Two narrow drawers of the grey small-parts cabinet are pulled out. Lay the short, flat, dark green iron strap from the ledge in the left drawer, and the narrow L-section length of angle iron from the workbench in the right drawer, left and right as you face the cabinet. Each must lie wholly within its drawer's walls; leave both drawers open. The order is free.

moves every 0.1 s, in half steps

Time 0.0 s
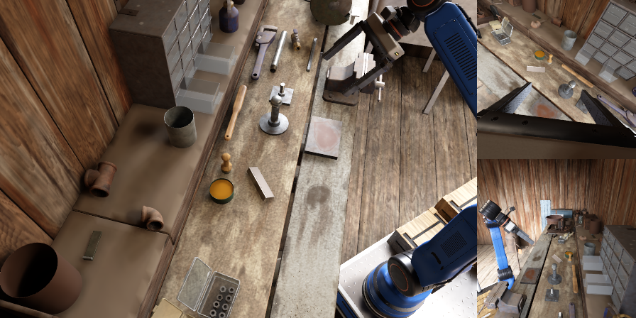C555 R566683447433574489473490596128

R503496498
R501498497503498501500
R497502495505498502495
R492510491513496502500
R487518485522492502495
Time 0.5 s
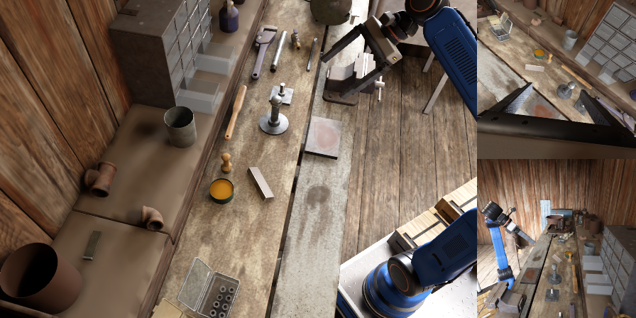C555 R565685445433574492470483594118

R481524478527488503500
R475528475531486503495
R474530473536484503500
R474530473537484500495
R474530473536484498500
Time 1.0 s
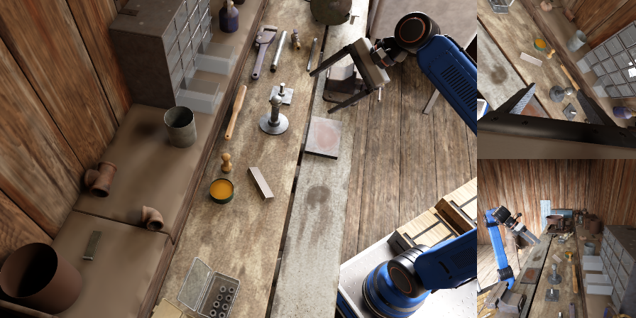C555 R557694439433574505458456579108

R473530472535486497495
R474530473537486496500
R474530473536484494495
R473530472536484494500
R473530472535486492495
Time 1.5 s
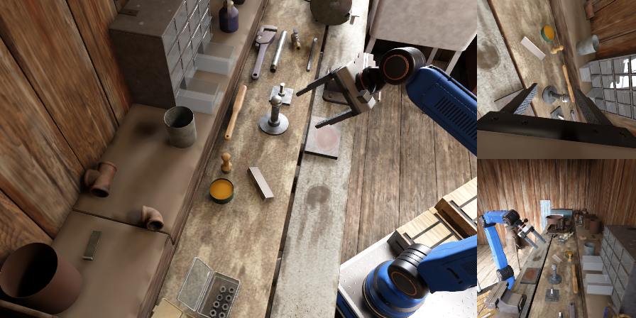C555 R549703432435573520445436553093

R474528471534486490500
R473528472533484489495
R473528472533484489500
R473530472533486489495
R473530472533486486500
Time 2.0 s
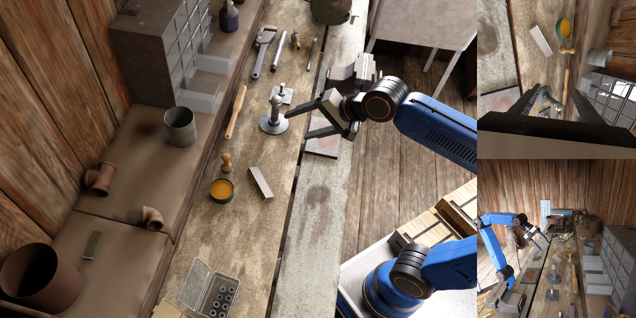C555 R540712424440572534431431524083

R472528470532486484495
R470528471531486482500
R471530473529486482495
R471530473528484480500
R472528470528484477500
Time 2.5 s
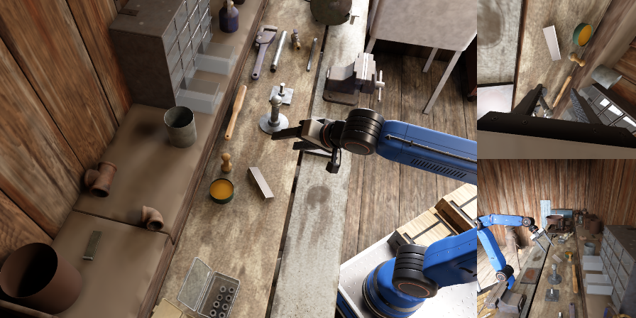C555 R532720417447571547418442495073

R470530471528486475500
R469530474526488476500
R472532474525486475500
R472534474524486473500
R473536476523486471500
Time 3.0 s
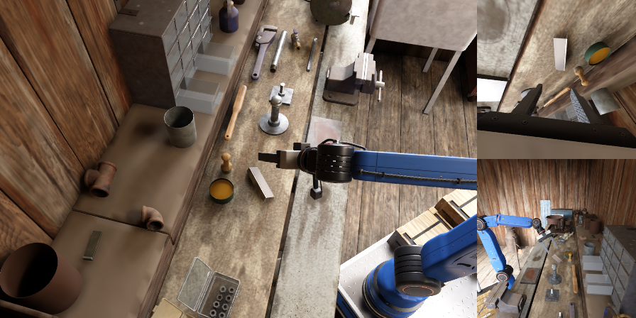C555 R523730410458570558409468473073

R475538475520486470500
R478536478518488471500
R480536481517488472500
R484536484514490476500
R488534486510492481500
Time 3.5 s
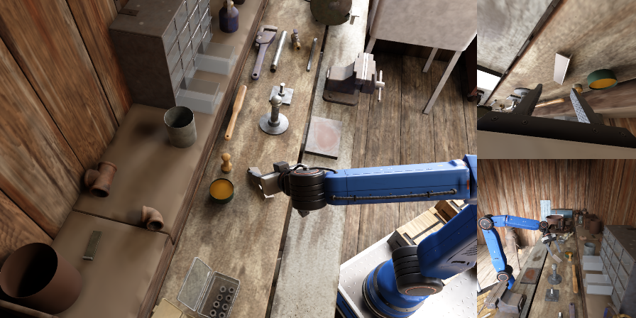C555 R517741405469569565408496460073

R491530489505496488500
R492526491
R496518493500500500500
R500506496
R501500497
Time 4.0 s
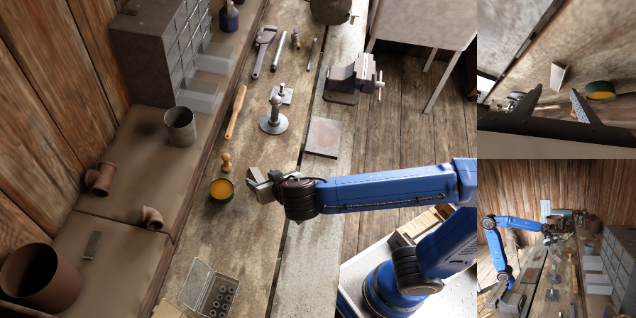C555 R515746403471570566409500459073

hold
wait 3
R503494501
R504492500
R504492500
R503492498
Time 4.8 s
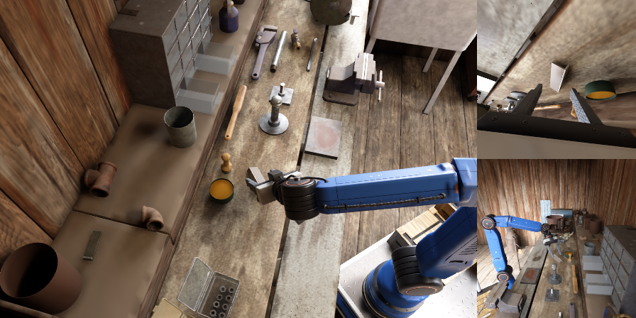C555 R515746403471570566409500459073

hold
hold
hold
R503500501
R503504501
R501504502
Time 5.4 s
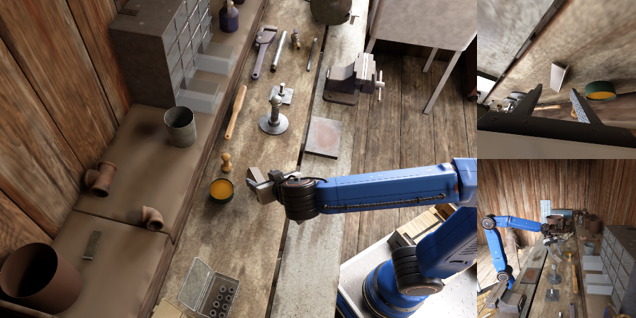C555 R515747403471570566409500459073

R501504502500498500500
R503506501
R503506501500500500493
R503504501
R502504499500500500488
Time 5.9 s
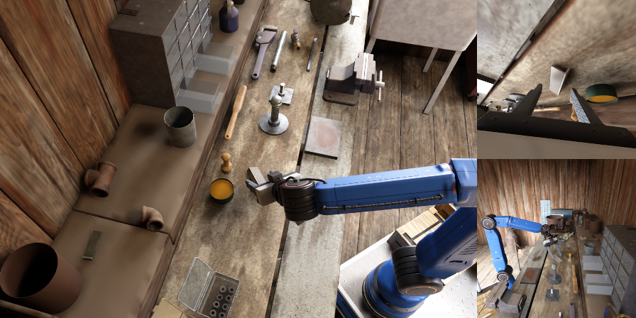C555 R515749404470570565409500459073

R502506499
R502506499500500500486
R503506501
R502504499
R502506499
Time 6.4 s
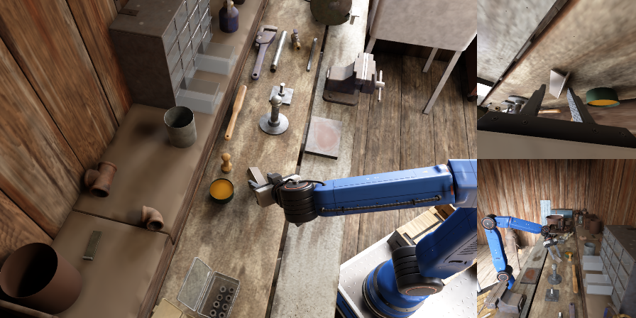C555 R515752404471570565409500459055

R503506498
R504506500
R502506499
R502496499
hold
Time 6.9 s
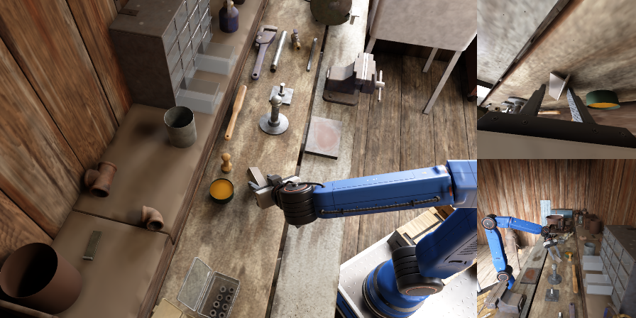C555 R515753403471570566409501459055

hold
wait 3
R503496501500500500460
R503496501501500502460
R502496499501500502460
hold
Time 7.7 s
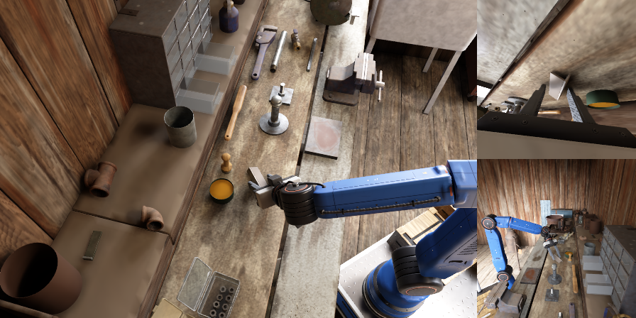C555 R515753404470569566409500459052

hold
R502496499500500500490
R502496499500500500490
R502490499500500500490
R502484499
R503476501
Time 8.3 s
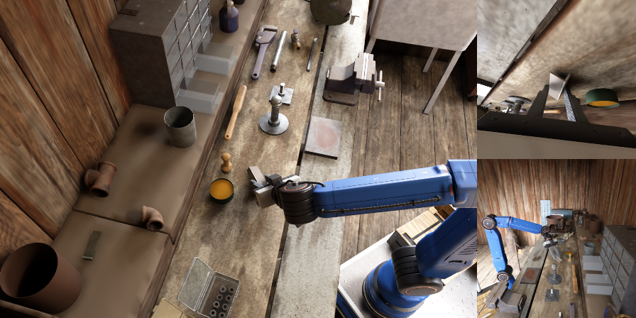C555 R515752404471569566409500459039

R503472501
R503472498
R503478498
hold
hold
hold
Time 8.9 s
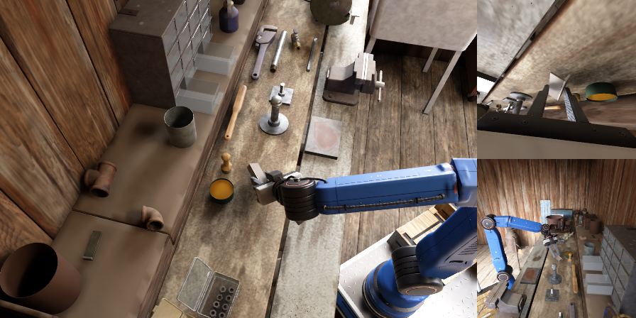C555 R515748404470569566409500459039

R501484502
R500470504
R498448513
R496430525501498502500
R491424549501490502500
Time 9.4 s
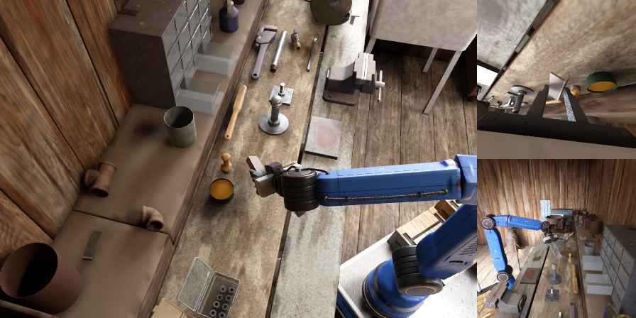C555 R514739407470570565409500458039

R485424568501482502500
R483430580500478500500
R482436583501476502500
R480440587501476502500
R480440587500476500500
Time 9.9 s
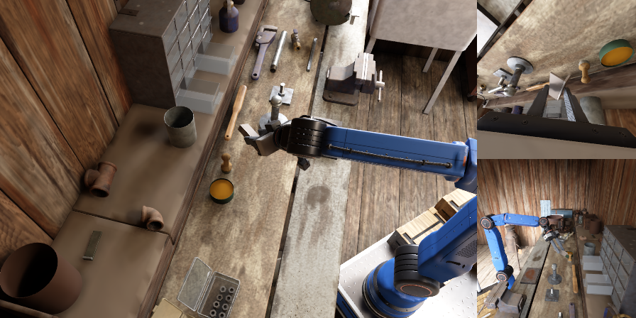C555 R509722428458570557419500441039

R480444587499476498500
R481448589499476498500
R477454591499476498500
R477458593499476498500
R475464594499476498500
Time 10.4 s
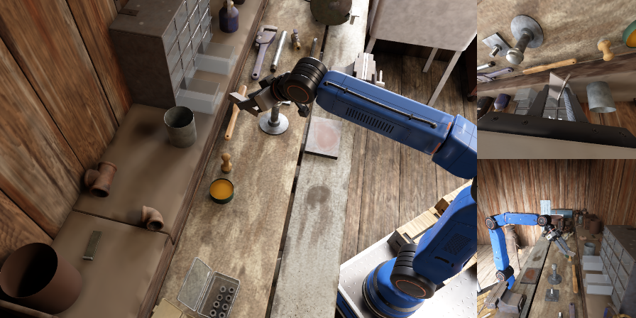C555 R503710452448573544435500424039

R475470594499476498500
R473476595498476497500
R473480595498476497500
R471486596499476498500
R471488596499476498500
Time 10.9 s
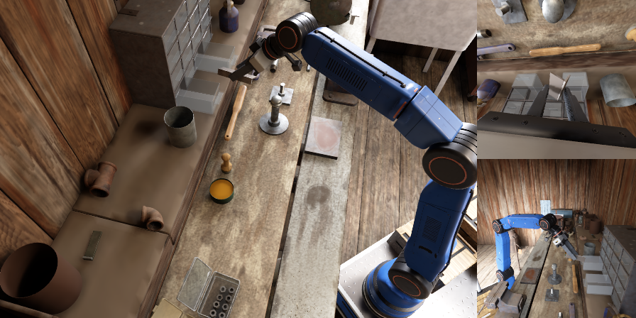C555 R496706478443577529454499411039

R471492596501476497500
R470498595502478499500
R470500590501478502500
R473502584501480502500
R478502572500488500500
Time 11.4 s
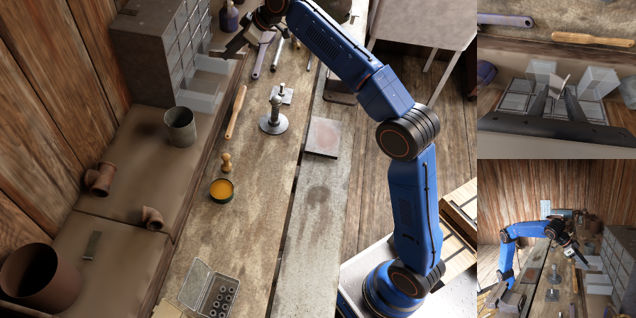C555 R487706503439578517473500404039

R480500559
R488498544501500502500
R494498531
R498496517
R499496507
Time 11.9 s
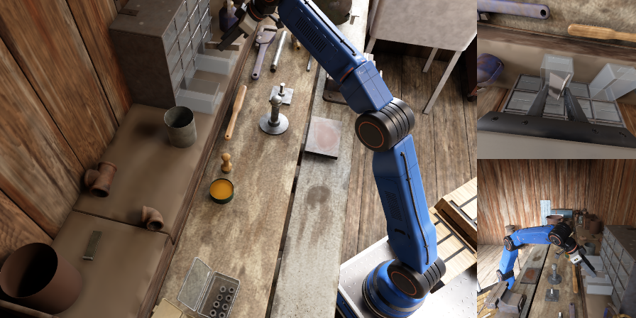C555 R484707514439578516475500403039

hold
R502494499
hold
hold
R502500499499500498500
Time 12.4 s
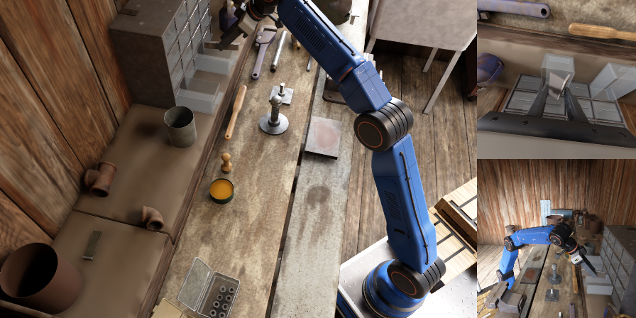C555 R484708514439578516475500403039

R498506501498500497500
R493516504499500494500
R492522507499500489500
R488524507499500489500
R482524508497500490500
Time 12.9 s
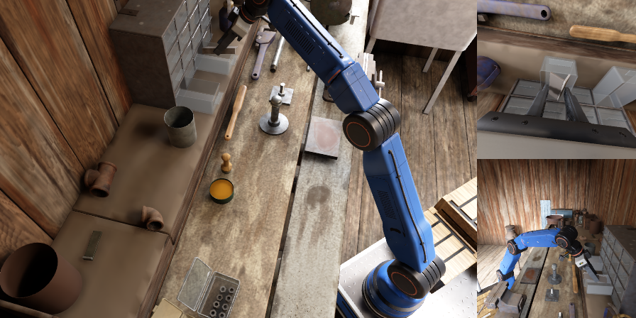C555 R480714516446583514475500403039

R477516508
R473514508
R478512506501498506500
R483518503502500512500
R492520502505500518500
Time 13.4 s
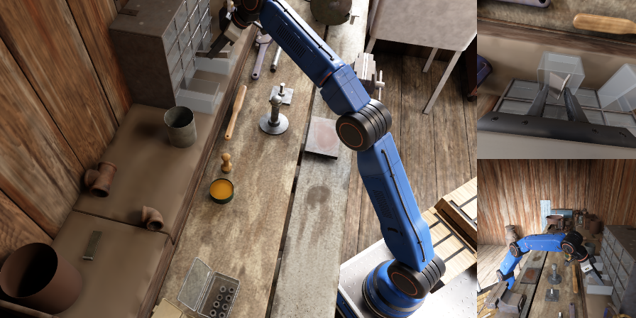C555 R474720518443581514475499403039

R498524501506500519500
R501524502505502520500
R502522499504502516500
R504518500504500511500
R504514500502500508500
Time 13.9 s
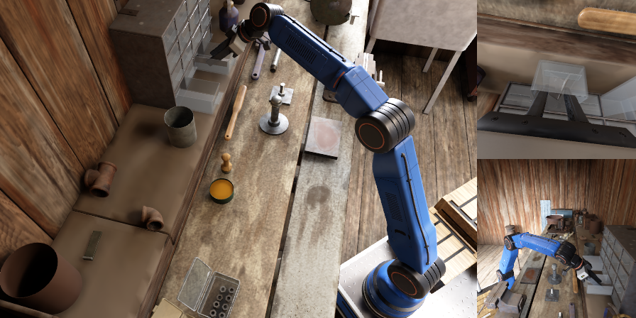C555 R473728518432571517475500403039

R504508500501500506500
R504500500
R504496500
R502496499
hold
hold
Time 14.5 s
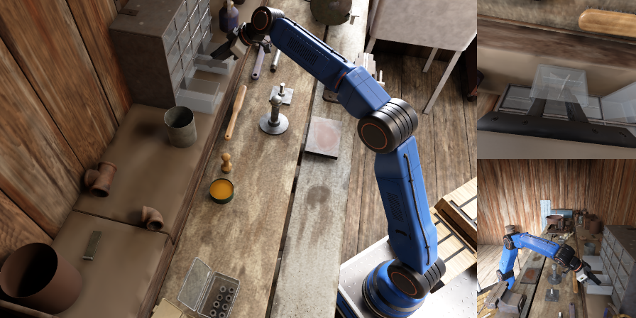C555 R473729518431570518475500403039

R503494501500500500510
R503494501500500500505
hold
R503494498
hold
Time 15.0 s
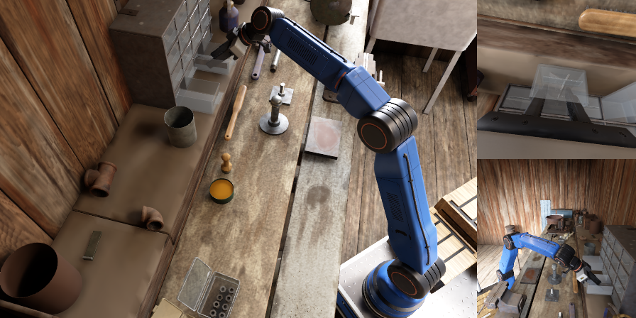C555 R473729518431570518475500403044

hold
R503494501
R504484500
R508470498
R511446496
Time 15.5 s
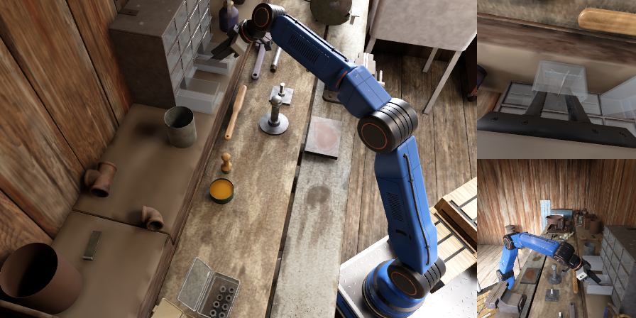C555 R474725518431570518475500403044

R515424494
R513404486
R506400474
R492420445
R483448416
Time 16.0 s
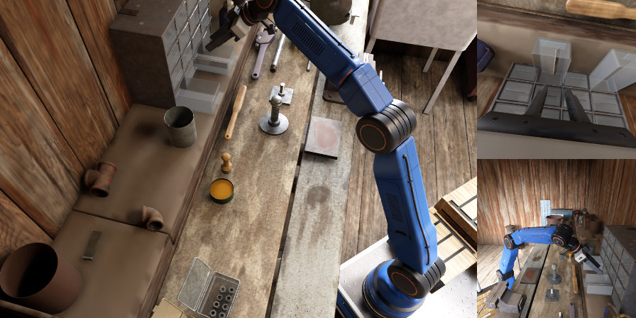C555 R474704509431570518475500403044

R477472398
R475486395
R474492393
R474492393500500500503
R474492393
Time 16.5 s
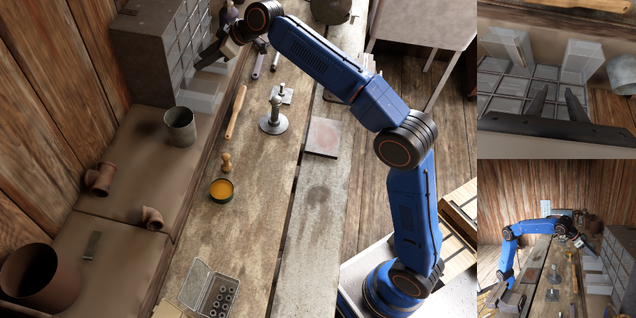C555 R466702481431570518475500403044

R476492392498498501506
R475490390498494501500
R475492390500490500509
R473492391500484500500
R474492388500480500500
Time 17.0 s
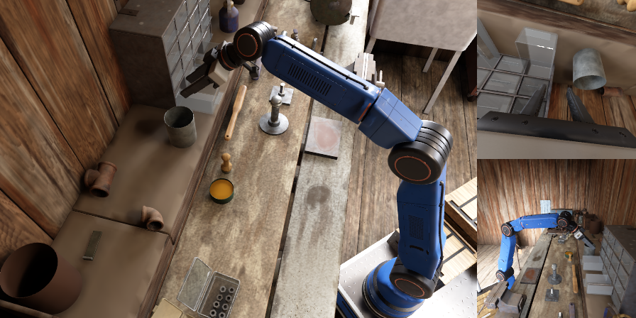C555 R458701452429570512483500401053

R472490389498480501500
R471492388498480501505
R471494390500478500500
R471494390500478500503
R469494391498478501500
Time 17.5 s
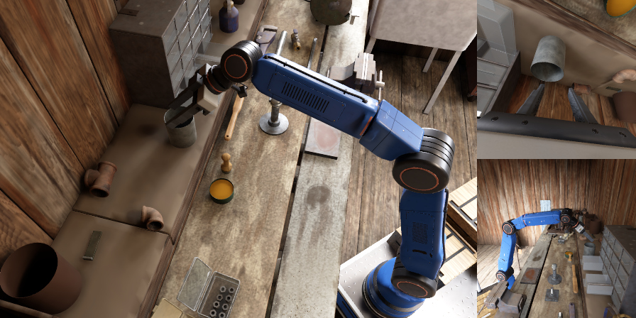C555 R449700422428570499502501400061

R466494391498478501503
R463496392498478501500
R461498393498480501503
R459502394498480501500
R458502395500478500500
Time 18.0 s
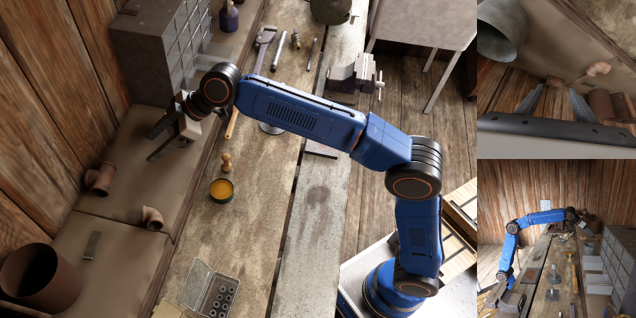C555 R438701394430570485521500402067

R454502397500478500500
R451506399498480501500
R445508402499480503500
R441510407499478503503
R437514412498478501500
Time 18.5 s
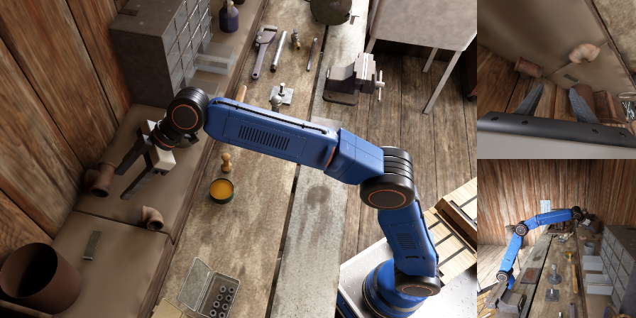C555 R422705368434570472539500408067

R433518416498480501500
R433520416498480501500
R436524419499480503500
R445536426499480503500
R456546433498482501500
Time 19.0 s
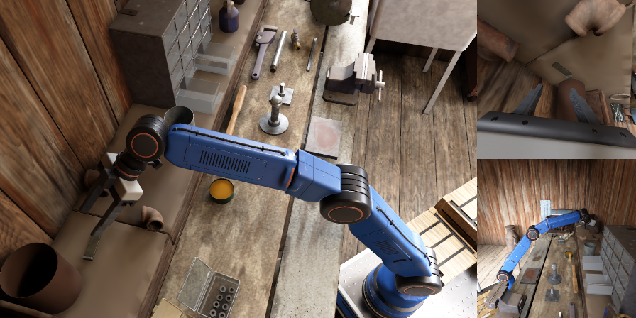C555 R405714347440570461555500417070

R471550452498488501500
R483548466498494501500
R493534479
R497526486
R501512493
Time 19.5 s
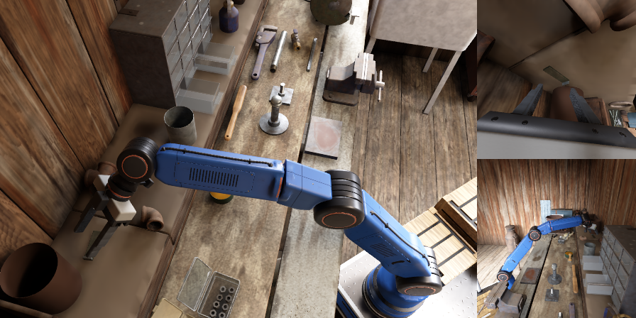C555 R401725340442569458559500419070

R503502496
hold
hold
hold
R503498501
R503502501501498502500
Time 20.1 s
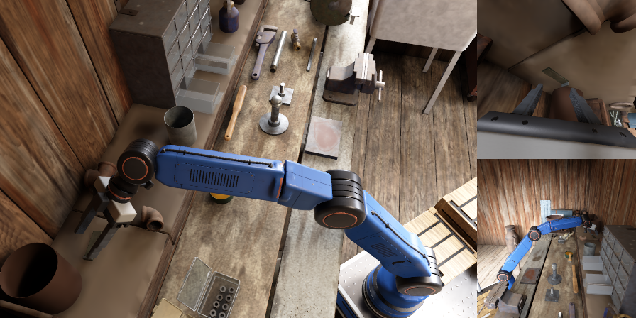C555 R401726340442569458559500419070

R503504501501496502500
R503504501500496500500
R504506503500496500500
R504504503
R504504503500496500500
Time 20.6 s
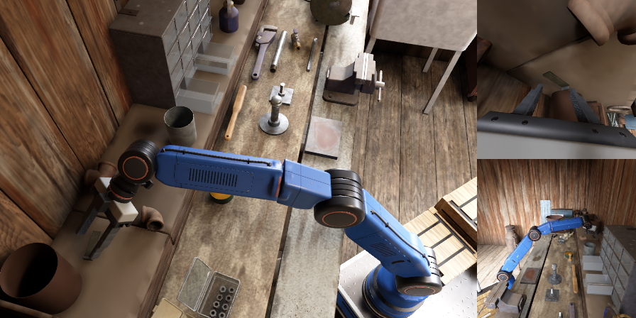C555 R401729340443569456561500421070

R503506501
R503506501500498500490
R503502498
R502502499501500502482
R502502499
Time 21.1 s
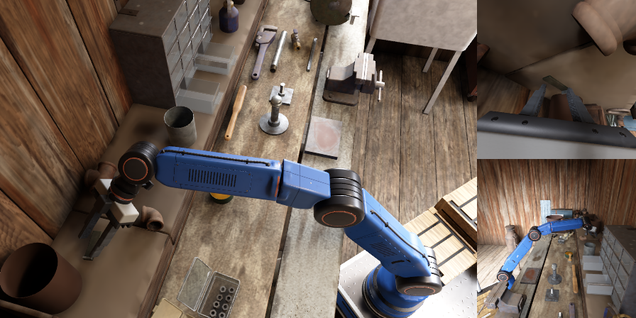C555 R401731340443569455562500422052

R503502498500500500500
R504504500
R503506501
R502494499
hold
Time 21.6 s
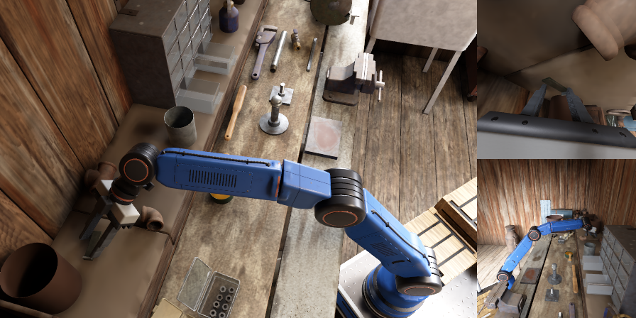C555 R401732340443569455563500422052

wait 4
R504496500500500500460
R503496501500500500460
R503494501500500500460
R502494499500500500460
R503498498500500500490
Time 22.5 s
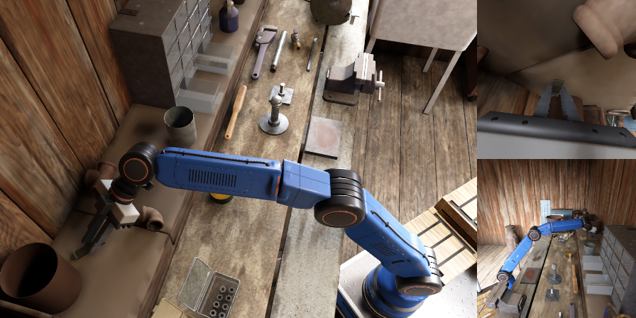C555 R401732340444569455562500422023

R502496499500500500490
R502496499500500500490
R502492499
R503486498
R503478498
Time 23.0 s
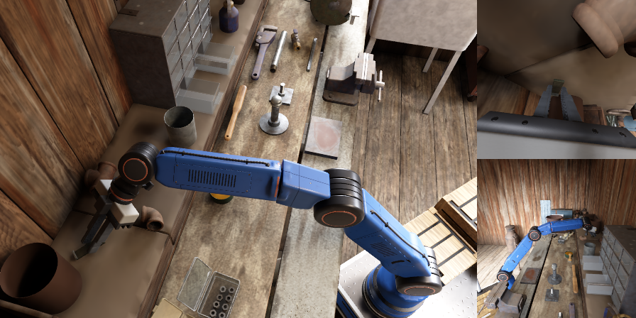C555 R401731340444569455562500422023

R504470500
R503472501
R502478499
R502486499
hold
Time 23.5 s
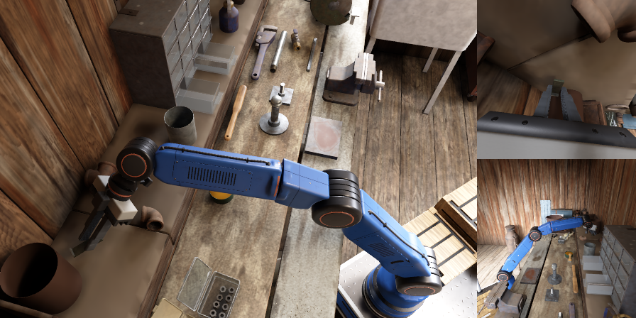C555 R401727340444569455562500422023

hold
R502492499
R506484499
R513472502
R523450512
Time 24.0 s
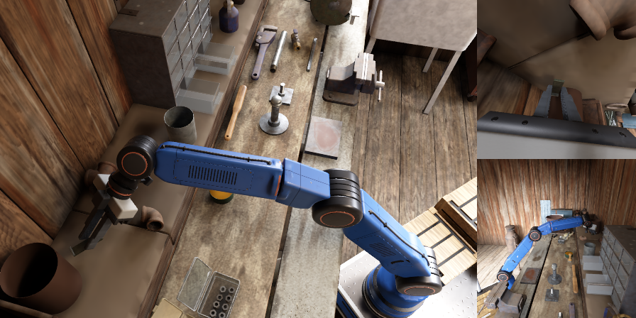C555 R402725341444569455562500422023

R535434526
R548434549
R558446571
R562460587500510500500
R562466591500522500500
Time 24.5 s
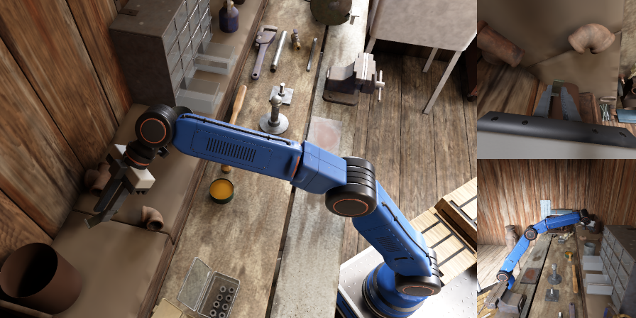C555 R414711355442569456560500420023

R562470591502530499500
R560472595502532499500
R560472595502532499500
R563470596502530499500
R563472596502532499500
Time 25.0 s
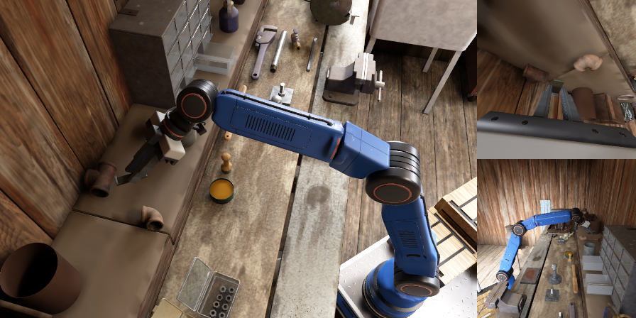C555 R430704381432569474536500407023

R560474595500532500500
R559474598500532500500
R560476599502532499500
R558480600502532499500
R555484602502532499500
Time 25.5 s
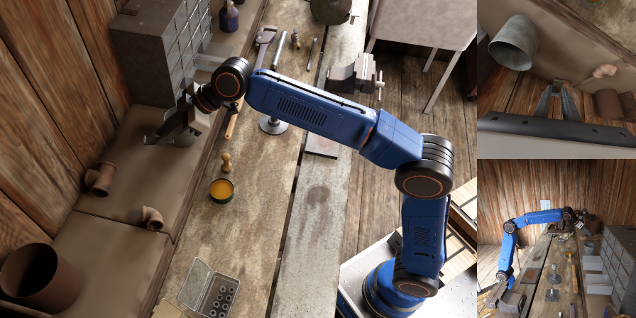C555 R446699407428569495508500400023

R553488603499532498500
R552492606500532500500
R549496608502532499500
R544502608502530499500
R537510608502520499500
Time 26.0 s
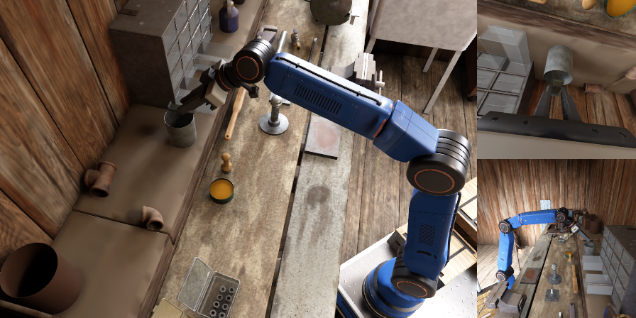C555 R459699435429569515479500402023

R534514605500510500500
R528520599
R521522591
R515522576
R512520562
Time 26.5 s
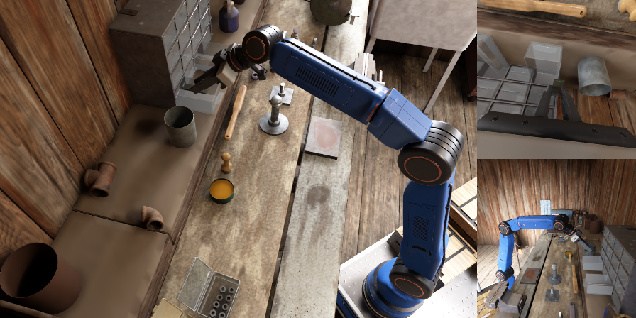C555 R465705461430570517475499403023

R509514545
R506506531
R504502516
R504500507
R504496503
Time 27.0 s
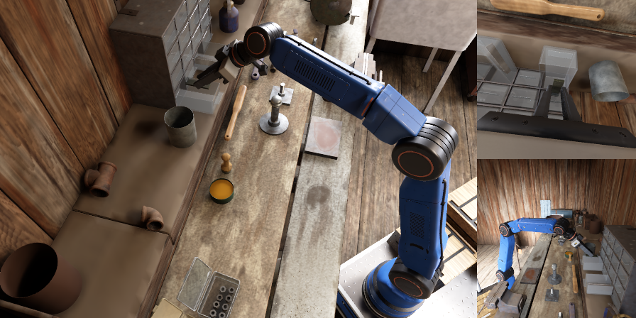C555 R467709468430570518475500403023

hold
hold
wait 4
R503494496
hold
hold
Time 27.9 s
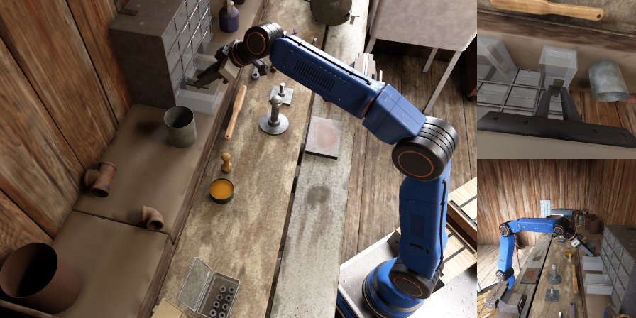C555 R466708468430570518475500403023

hold
R501500502
R499506503
R497514504
R494520506501500502500
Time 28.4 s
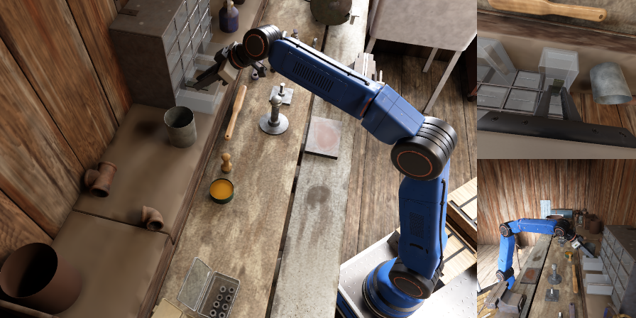C555 R466711469430570518475500403023

R492524507
R491528505
R493528504
R495528503
R494526501
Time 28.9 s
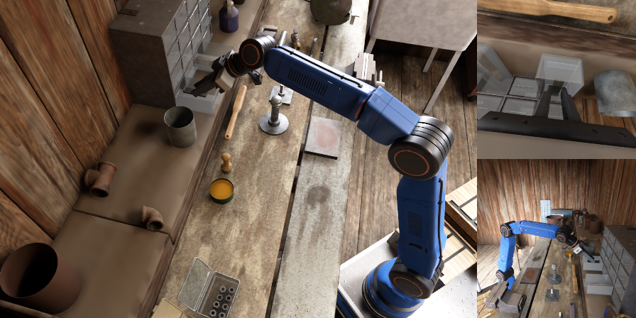C555 R463721470430569518475500403023

R491526500
R492526502
R492522502
R497516502
R500512500
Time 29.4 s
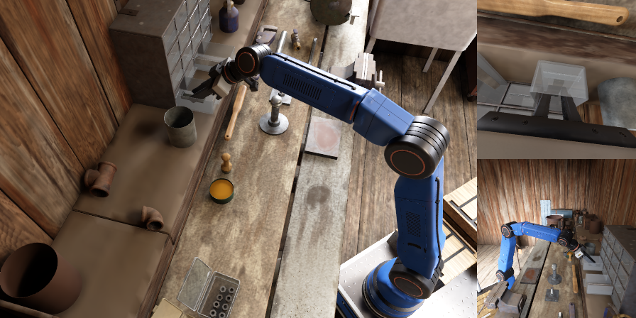C555 R460728471430569518475500403023

R502508499
R502504499
hold
hold
R503496501500500500510
R503496501500500500504
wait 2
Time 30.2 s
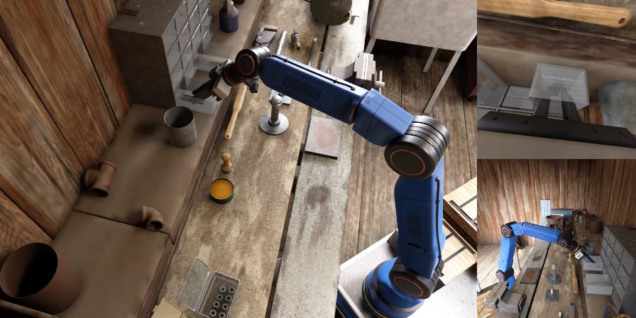C555 R460729471430569518475500403023

hold
R502496499
R503490498
R505478497
R510458497
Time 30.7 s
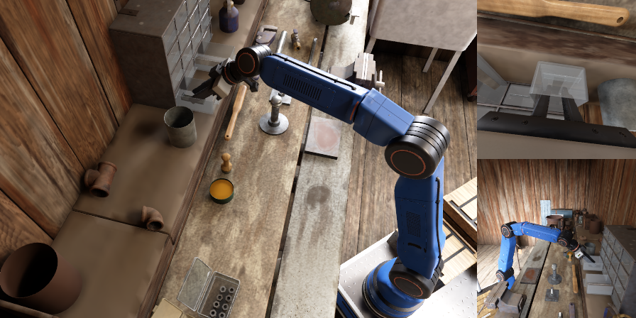C555 R461727471430569518475500403027

R514438497
R522426494501500497500
R532422491
R544428489498500497500
R557436487497500495500
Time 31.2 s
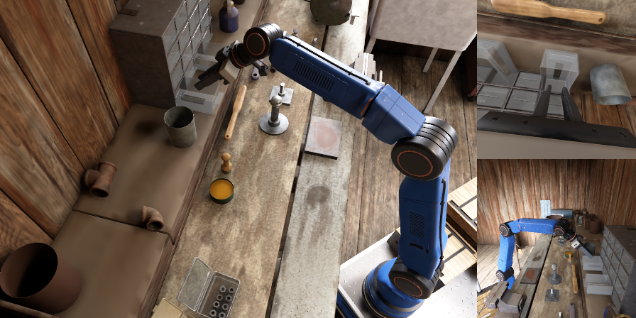C555 R469709469432571518475500403027

R562442484499500494500
R564444483500500491500
R562448484498500492540
R555456488498500492540
R544462489499500494540
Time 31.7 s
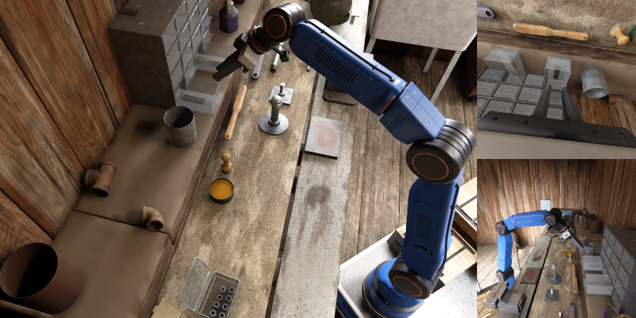C555 R484697465437576517475501403028

R530474492498500497540
R518484495499500498539
hold
hold
hold
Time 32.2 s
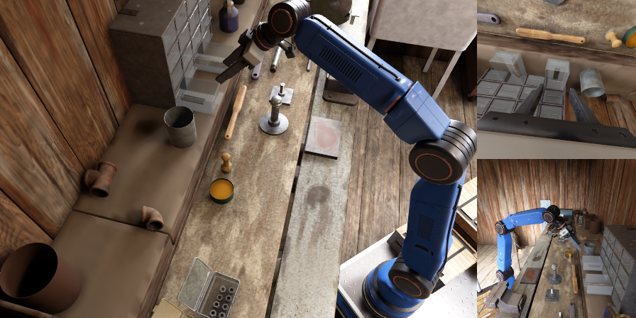C555 R487694464438577517475500403079

hold
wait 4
R503496501
R504496503
hold
hold
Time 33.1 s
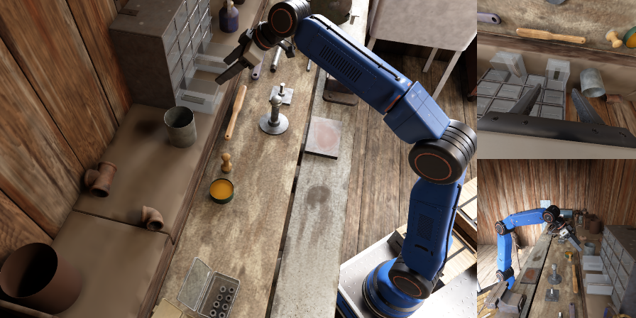C555 R487694464438577516475500403080

hold
hold
hold
hold
hold
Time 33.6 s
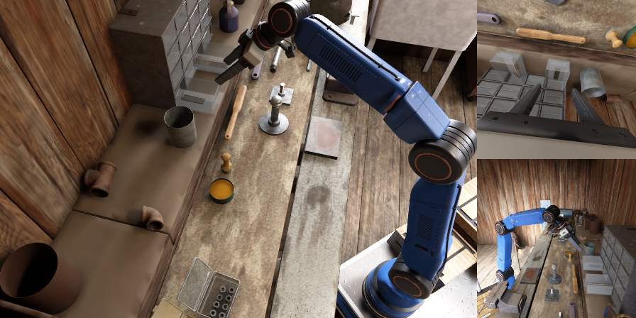C555 R487694464438577516475500403080

hold
hold
hold
hold
hold
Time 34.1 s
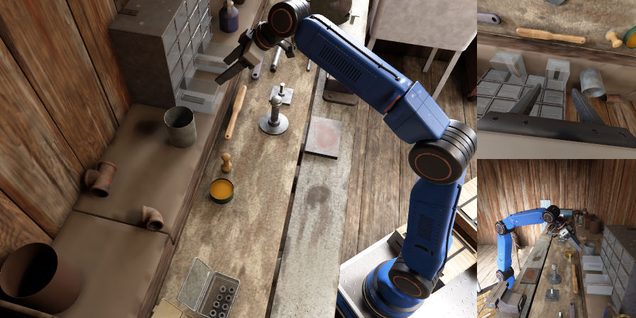C555 R487694464438577516475500403080

done
